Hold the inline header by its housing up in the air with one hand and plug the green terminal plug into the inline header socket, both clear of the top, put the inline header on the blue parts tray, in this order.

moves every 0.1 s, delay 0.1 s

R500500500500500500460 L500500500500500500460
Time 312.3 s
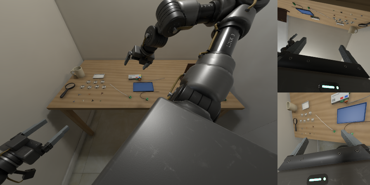C548 R492577373456582536590538521110e582511353 L411597291526528593403504526110e376606174

R500504500500499499460 L502499501500501501460
R499509500500497498460 L504498503501501503460
R496521500499493495460 L509497506501503507460
R494533500498489493460 L514495509502505512460
R493543500498486490465 L518494513503507515467
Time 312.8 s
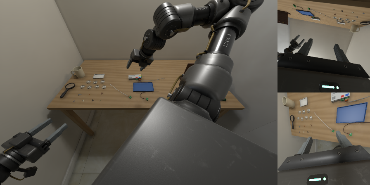C548 R491583374458585533590534527072e580512355 L413596293526528592404497528065e376605177

R493549500498484489500 L521493515503507517500
R492551500498484489500 L521492515503507518500
R492551499497483489500 L521492514503508518500
R492551499497483489500 L522493514503508518500
R493551500498483488500 L522492514503508518500
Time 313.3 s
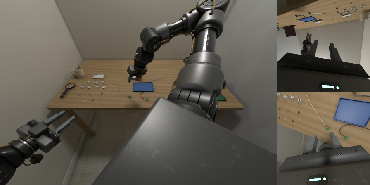C548 R487608373468593519584519550044e566516364 L424592300529532590414467539039e374602190

R493551500498483488500 L521492514503508518500
R493550500498483489500 L521492515503508518500
R494548500497483489500 L522493515504508518500
R496544500497483489500 L522492514504508518500
R497539499498485490500 L521492513503507517500
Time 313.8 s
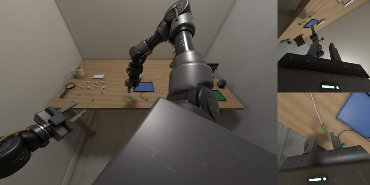C548 R484634373485599507568505573044e541521373 L435588308531536588435440547039e375595207

R498533499499488492500 L519492512503507516500
R499524500499492495500 L515495510502505513500
R501515500 L510496506501503508500
R501508499500498499500 L506498503501502505500
R500503500 L503498501
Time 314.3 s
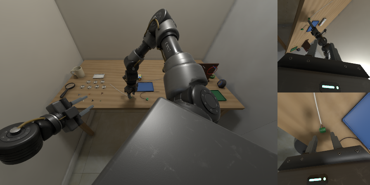C548 R483647373494600504556500583044e525528375 L442586313530539587455426550039e377587219

R499501500500500500500
hold
hold
hold
R500502500
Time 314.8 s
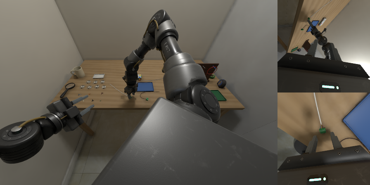C548 R483648373495600504556500583044e524529375 L443585313530539587456425549039e377587220

R499505500
R498509500 L500500500
R498512500
R499511500501500501500
R500507500
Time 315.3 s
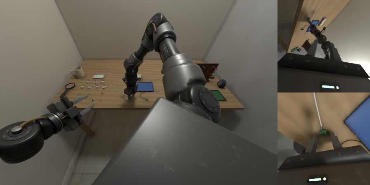C548 R483652373495600504556500583044e522531375 L443585313530539587456425549039e377587220

R501504500
R500501500
hold
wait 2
R500500500500500500460
R500500500500500500460
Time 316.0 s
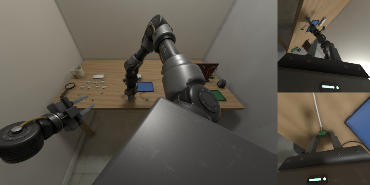C548 R483653373494600504556500583044e522533376 L443585313530539587456425549039e377587221

R500500500500500500460
R500500500500500500464
hold
hold
R500498499
R500493499 L501500501500501501500
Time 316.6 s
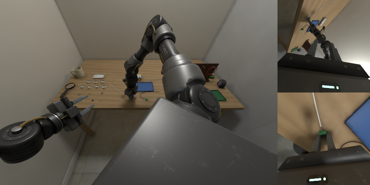C548 R482654374494600504556500583019e522533376 L443585313530539587456425549039e377587221

R500484500 L503499502500501502500
R501470500 L506498503501502504500
R501456500 L508497505501502505500
R500447499500499500500 L509497506501502506500
R499444498499497500500 L510497506501503507500
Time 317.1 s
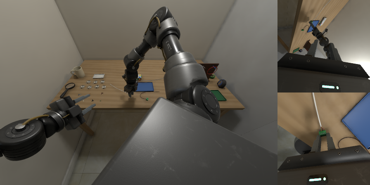C548 R483642373493600505556500583019e527525374 L445585315531540586461423550039e378585223

R498448496497494502500e526471488 L510497507501503508500
R497455493496490503500e528479490 L510496507501503508500
R496466488495486505500 L510496508501503507500
R494475485495484505500 L510497507501503507500
R492480482494483506500 L509497507502503507500
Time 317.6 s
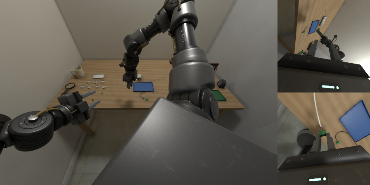C548 R481618371489599499544506589019e539511369 L450583318530542586474418550039e380580231

R491481481494483506500 L510497507502503507500
R492482481494483506500 L510497507501503507500
R493483481494483506500 L510496507501503508500
R493483481494483506500 L510496507501503508500
R493483481494483506500 L510497507501504507500
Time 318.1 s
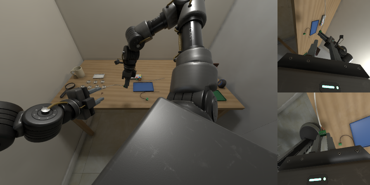C548 R478608361481597485515518597019e546509367 L454582322529544585487414549039e383575237

R493482481494483506500 L509497507501503507500
R493482480494483506500 L509497507502503507500
R494482481494483506500 L510497507502503507500
R494482481494483506500 L510499508501503507500
R494482481494483506500 L508501511501503507500
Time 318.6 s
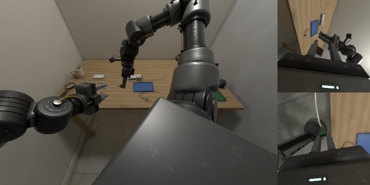C548 R474600352478592469483528595019e548508365 L460580326528545585501412547039e387571243

R494482481494483506500 L507504514501503507500
R494483482494485505500 L506507515501502506500
R495485484495487505500 L505508514501502504500
R496489489497492503500 L504506510
R497493493498496502500 L502504506
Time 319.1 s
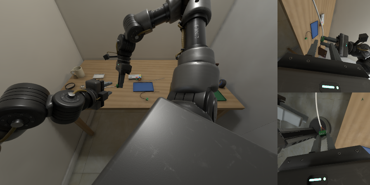C548 R471591343480587455456533583019e547506364 L463582333527547584513412545039e392570247

R499497496499498501500 L501502503
R500499498
hold
hold
hold
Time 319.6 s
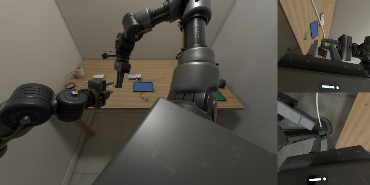C548 R471589341480586452451534581019e547505364 L464584334527547584513412545039e393572248

hold
hold
hold
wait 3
L501501501
L502502503
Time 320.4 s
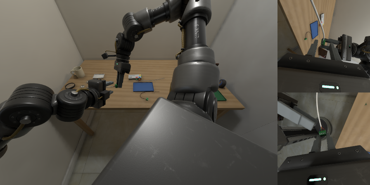C548 R471589341480586452451534581019e547505364 L464584334527547584513412545039e393572248

L504504507500500501500
L504506510
L504507512500499501500
L503506511e504498504
L503504508e501492503
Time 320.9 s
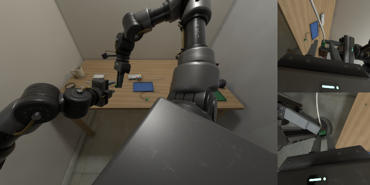C548 R471589341480586452451534581019e547505364 L465586338526547584514412545039e395573250

L502503505e501491502
L501501502
hold
hold
L500500500499500500461
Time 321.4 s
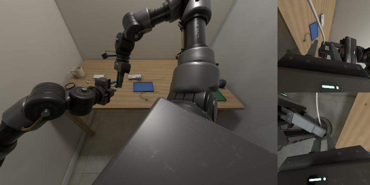C548 R471589341480586452451534581019e547505364 L466587341526547584514412545039e396570251

hold
hold
hold
hold
hold
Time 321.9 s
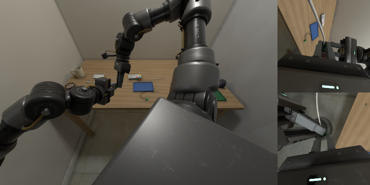C548 R471589341480586452451534581019e547505364 L466587341526548584514412546014e396570251

hold
hold
R500500499500500500526
hold
hold
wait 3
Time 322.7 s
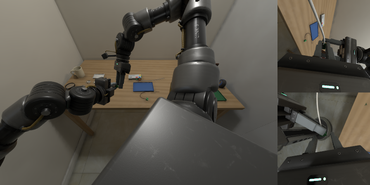C548 R471589341480586452451534581045e547505364 L466587341526548584514412546014e396570251

R501499501
R503497503 Le499494500
R506495506
R511492509
R515495513502502499500 L499500499500500501500e497495499
R519503515503505497500 L496499498500499502500e496490499
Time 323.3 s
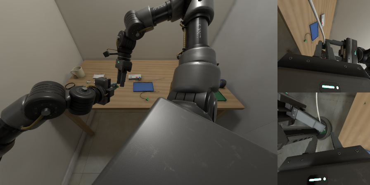C548 R473587343480586452452534581045e550505364 L466587341526548584514412546014e395568251

R522515517505509496500 L492498495501499503500e493488496
R525528517506512495500 L486498492502498505500
R527537518507514494500 L481496490503497508500
R528542518508514494500 L479495489503496509500
R528543518508514494500e516524506 L478495489503496509500
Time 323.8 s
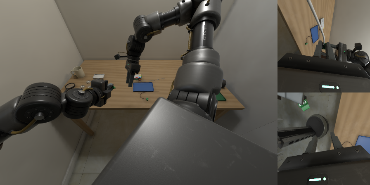C548 R485597352479590463468530590045e559510364 L461587338520548586519412544014e392564249

R529543518508514494500 L477496488503496509500
R529544518509515494500 L477496488503496510500
R529543518509514494500 L477496488502496510500
R529542517508514493500 L478495488503497510500
R528542517508515494500 L478495488503497509500
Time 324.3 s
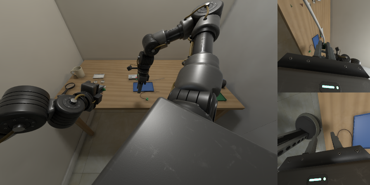C548 R499619361482596481494518598045e567522367 L450584332506545589531414541014e387557245

R526541516508515494500 L477495488503496509500
R522539514508514494500 L477495489503496509500
R517536511508513494500 L478495489503496509500
R511532507506510495500 L479496489503496509500
R507524505504507497500 L482497491502497507500
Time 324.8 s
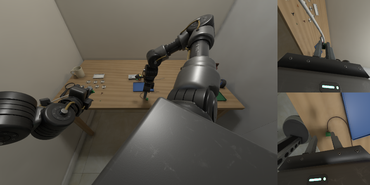C548 R511639368489599497520505598045e567532370 L438582326494540591542418539014e382552240

R504516503503504499500 L488498494501498505500
R502508501 L494498497
R502504500 L498499498
R501501500500500500500
hold
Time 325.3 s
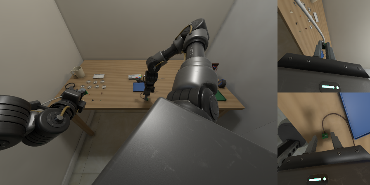C548 R513647370492600502527500596045e564536372 L433581324488538592547421539014e381549238

hold
hold
hold
R499502501
R498505501
R497510502
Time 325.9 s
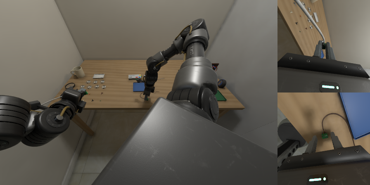C548 R513648370492600502527500596045e564536372 L433581324488538592547421539014e381549238

R497513502
R499512501
R500507500500500501500
R500503500
hold
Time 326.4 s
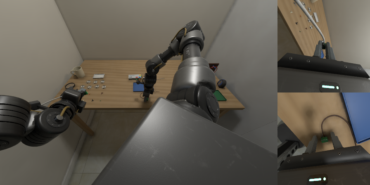C548 R513653371492600502527500596045e560538373 L433581324488538592547421539014e381549238

hold
hold
R500500499500500500460
R500500499500500500460
R500500500500500500460
R500500500500500500472
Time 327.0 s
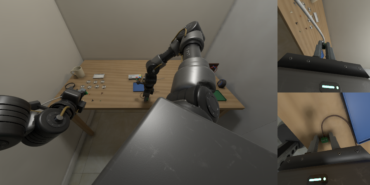C548 R513653371491600502527500596028e561538373 L433581324488538592547421539014e381549238

hold
hold
R500496500
R500490500 L501500502
R500479500500501500500 L501500505
R500467499499503500500 L501500508501501499500
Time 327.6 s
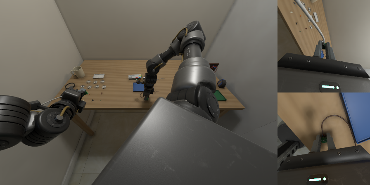C548 R513651371491600502527500596020e562537373 L433581324488538592547421539014e381549238

R500457499498507499500 L501500510
R500451499497512499500 L501501511501501498500
R497452500496516498500 L501501512501501498500
R493459500496518498500 L501501513502501498500
R487469501495519498500 L500501513e500503499
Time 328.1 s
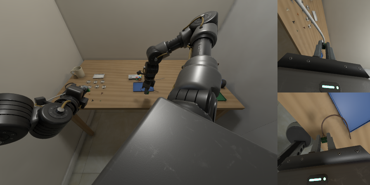C548 R512631371492600500541504591020e569527368 L434581329490537592545419537014e381555238

R482479501495519499500 L500502513501501498500e500496499
R479485502495519499500 L501501513501501498500e500487501
R478489502495519499500 L502502513501501498500e502481502
R477489502495520499500 L501501513501501498500e503475503
R477489502496520500500 L501501512501501498500e504478503
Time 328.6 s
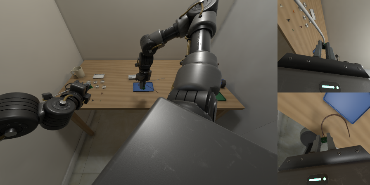C548 R504620371493600494569509572020e560518367 L434582336492535593543417535014e382552238

R477489502496519500500 L501501512501501498500e505482503
R477488502496519500500 L501501512501501498500e506484505
R477489501495519499500 L500500513501501498500e506486505
R477489502495519499500 L501501513501501498500e506490505
R477489502495519499500 L501501513501501499500e507491506
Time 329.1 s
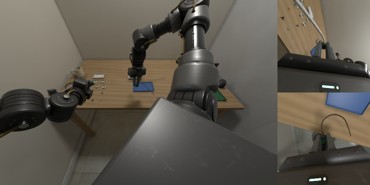C548 R492614372492599489589513543020e551513368 L434583343495534594541415533014e384542241

R477489502496519500500 L501502513501501499500e507493506
R477489502496519500500 L500500513501501498500e506493505
R477488502495520499500 L501501512501502498500e506495506
R477488502495519499500 L501501512501501498500e506496505
R476489502495519499500 L501501513501501498500e507498507
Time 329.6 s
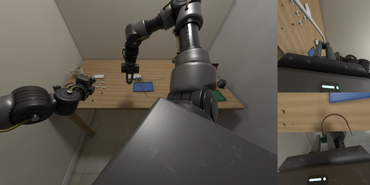C548 R480609374488598484599513510020e543512368 L435584350498533594539413531014e387539244

R477489502496519500500 L501501513501501498500e507499507
R477489502496519500500 L501501513501501499500e507497506
R477488502496519499500 L501501512501501499500e508497507
R477488502495519499500 L501500512501501498500e509496508
R477489502495519499500 L500502512501501498500e508498507
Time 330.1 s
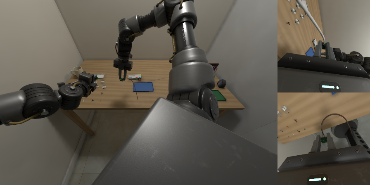C548 R468603375484597481596511476020e536511368 L435584356500531595537412529014e391538247

R476489503495519500500 L500501513501501498500e509498508
R477490502496520499500 L502501513501501498500e510497508
R477489502496520499500 L502501512e510498508
R479489500496519500500 L503502512501501499500e510499508
R481490498495519500500 L504503511501501498500e511499509
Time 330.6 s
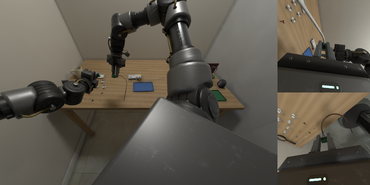C548 R457598376479596480582506444020e529511368 L436585363503530595535410527014e396536251

R484492496496517500500 L506504510e510501508
R487493494497513499500 L509504508501500499500e509505508
R491495494498508500500 L507504506501500499500e506507506
R494496495499504500500 L506503504e505503504
R497498497499502500500 Le503502503
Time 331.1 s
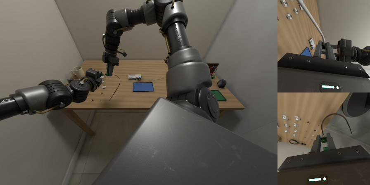C548 R449594374474594480565502424020e527511368 L439587368504528596533409525014e401538255

L501500501
hold
hold
hold
hold
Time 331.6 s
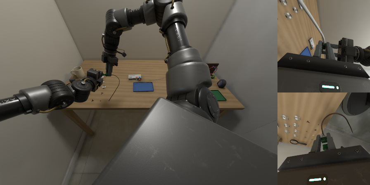C548 R448593373474594479564501423020e526511368 L440587369504528596533409525014e401538255

hold
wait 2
L501502499
L502503499500499500500
L502503500
L502502501
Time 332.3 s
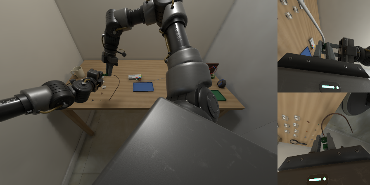C548 R448593373474594480564501423020e526511368 L440588368504528596532409525014e402539256

L502502501
L502501501
L502501501
L502501501
L502501501
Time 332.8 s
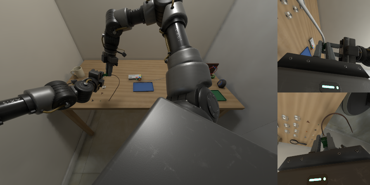C548 R448593373474594480564501423020e526511368 L441589369504528596532409525014e403539256

L502501501
hold
hold
hold
R498498498 L502501501
R497498497 L503501502500501499500
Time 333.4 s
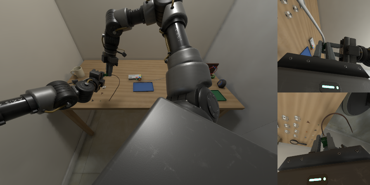C548 R448594374474594480564501423020e526511368 L441589369503528596532409525014e403540257

R496497497499500501500 L504502504
R495497496 L506503505
R494496494498499502500 L508503505500502500500
R494496493498499503500 L509504505
L509503505500502499500
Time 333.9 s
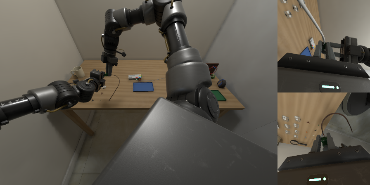C548 R448593373474595480563501422020e526511368 L442590370504528596532409526014e404540257

R495496494
R495496495 L506502504
R496496496499499502500 L505501502
R498497497499499501500 L504500501500500500500
R500498499 L503500500
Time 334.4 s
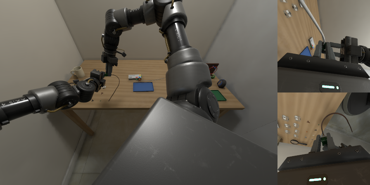C548 R448593373474594480563501422020e526511368 L442590370504528596532409525014e404541257

R501499500500499500500 L502500500500500500500
R501500501 L500500499
hold
L499499499500500500500
R501500501
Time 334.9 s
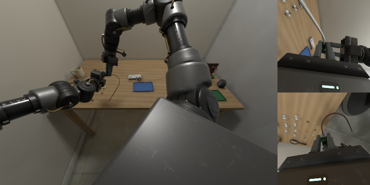C548 R448593373474594479564501423020e526511368 L442590370504528596532409525014e404541258

hold
hold
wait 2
L499499498500500500531
hold
hold
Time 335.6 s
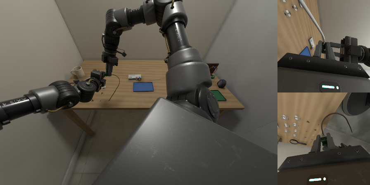C548 R448593373474594479564501423020e526511368 L442590370504528596532409525014e404541258

hold
hold
hold
hold
R499500499 L500499497
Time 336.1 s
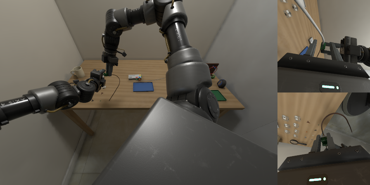C548 R449593374474594480564501423020e526511368 L442589370504528596532409525045e404540257

R499499498 L499497491
L497494482
R500499499 L495492473499500500500
R505502502 L491491467495499501500
R512506506501501499500 L487493465491498501500
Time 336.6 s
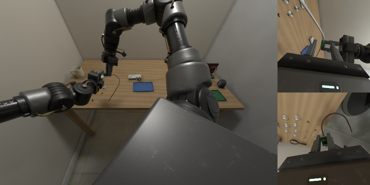C548 R448593373474594480564501423020e526511368 L441588363504528596532409526045e400537254

R523511513503502497500 L483495465486497502500
R533516518504502495500 L479498464482496502500
R541520523504503493500 L475498463480495502500
R545522525505503492500 L474498462480495502500
R546522525505503493500 L476499465481495502500
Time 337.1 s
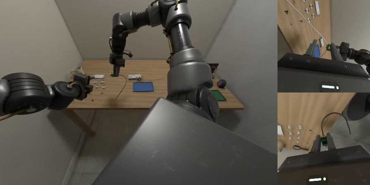C548 R461600380479597485562501421020e532512369 L432585346498550587532418548045e394522244

R546522525505503493500 L478499468483495502500
R546522525505503493500e518512504 L484499476487497501500
R546522525505503492500 L489499484491498501500
R546523525505503492500 L494500492
R546522526505503492500
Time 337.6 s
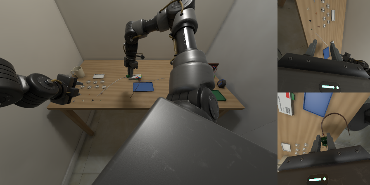C548 R484611393491599494558500418020e542517371 L423585332491570571531434568045e394510237

R546523525505503493500
R543524523506503493500
R535529519505503493500
R527534515504502494500
R518539510503501496500
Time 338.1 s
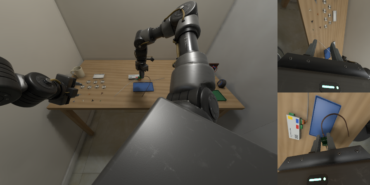C548 R506624405503600502553500415020e547523372 L422585331491571570531435569045e394510237

R511542506
R508542504
R506538503
R504528503
R502517501
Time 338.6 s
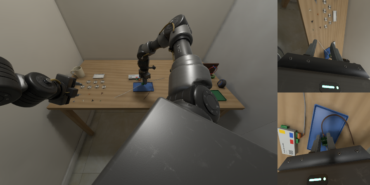C548 R512644409507600504552500415020e544534376 L422585331491571570531435569045e394510237

R501507500
R501502499
hold
hold
hold
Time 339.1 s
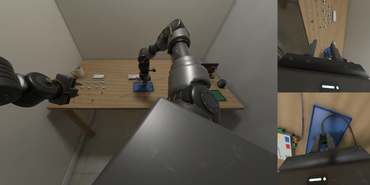C548 R513649409507600505553501415020e543537377 L422585331491571570531435569045e394510237

R500501500
R500503500
R500504500
R499505500
R500504500
R500503500e494497500
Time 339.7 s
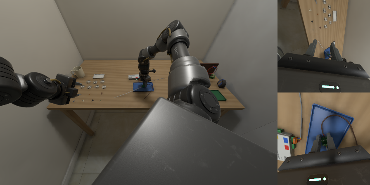C548 R513651409507600505553500415020e542538377 L422585331491571570531435569045e394510237

R500502500
R500502500
R500502499
R500502500
hold
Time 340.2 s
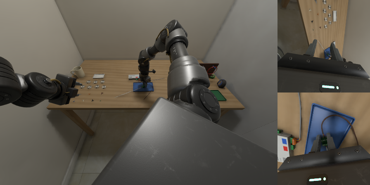C548 R513652409507600505553500415020e541537377 L422585331491571570531435569045e394510237

R500500500
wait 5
R500500500500500500525
hold
hold
hold
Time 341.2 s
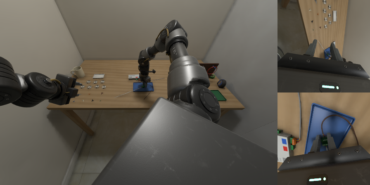C548 R513652409507600505553500415030e541537377 L422585331491571570531435569045e394510237

hold
hold
R500499499
R500496499
R500492500
R500485500501501500500
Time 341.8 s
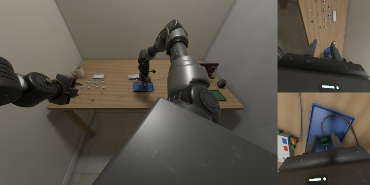C548 R513651409507600505553500415045e541537377 L422585331491571570531435569045e394510237

R500477498
R502471494504500501500
R506469490508499501500
R513469482512499502500
R518470476515499503500
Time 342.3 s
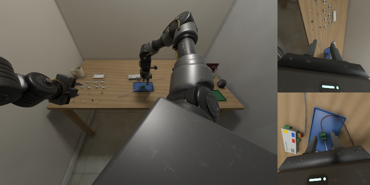C548 R515639407505599513552508415045e549530374 L422585331491571570531435569045e395510237

R520472473516499503500
R518474474515499502500
R513480480511499502500
R509487487508499501500
R505494494
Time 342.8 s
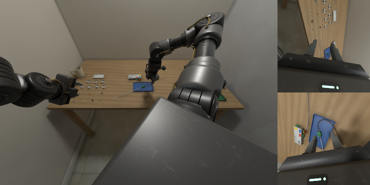C548 R522626395499593536553531421045e573529366 L422585331491571570531435569045e394510237

hold
hold
hold
hold
hold
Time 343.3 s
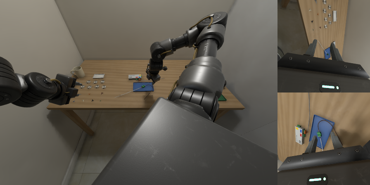C548 R523625394500593538553532422045e575529365 L422585331491571570531435569045e394510237

hold
hold
hold
hold
hold
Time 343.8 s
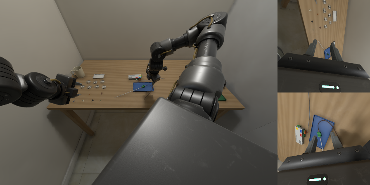C548 R523625394500593538553532422045e575529365 L422585331491571570531435569045e394510237

done
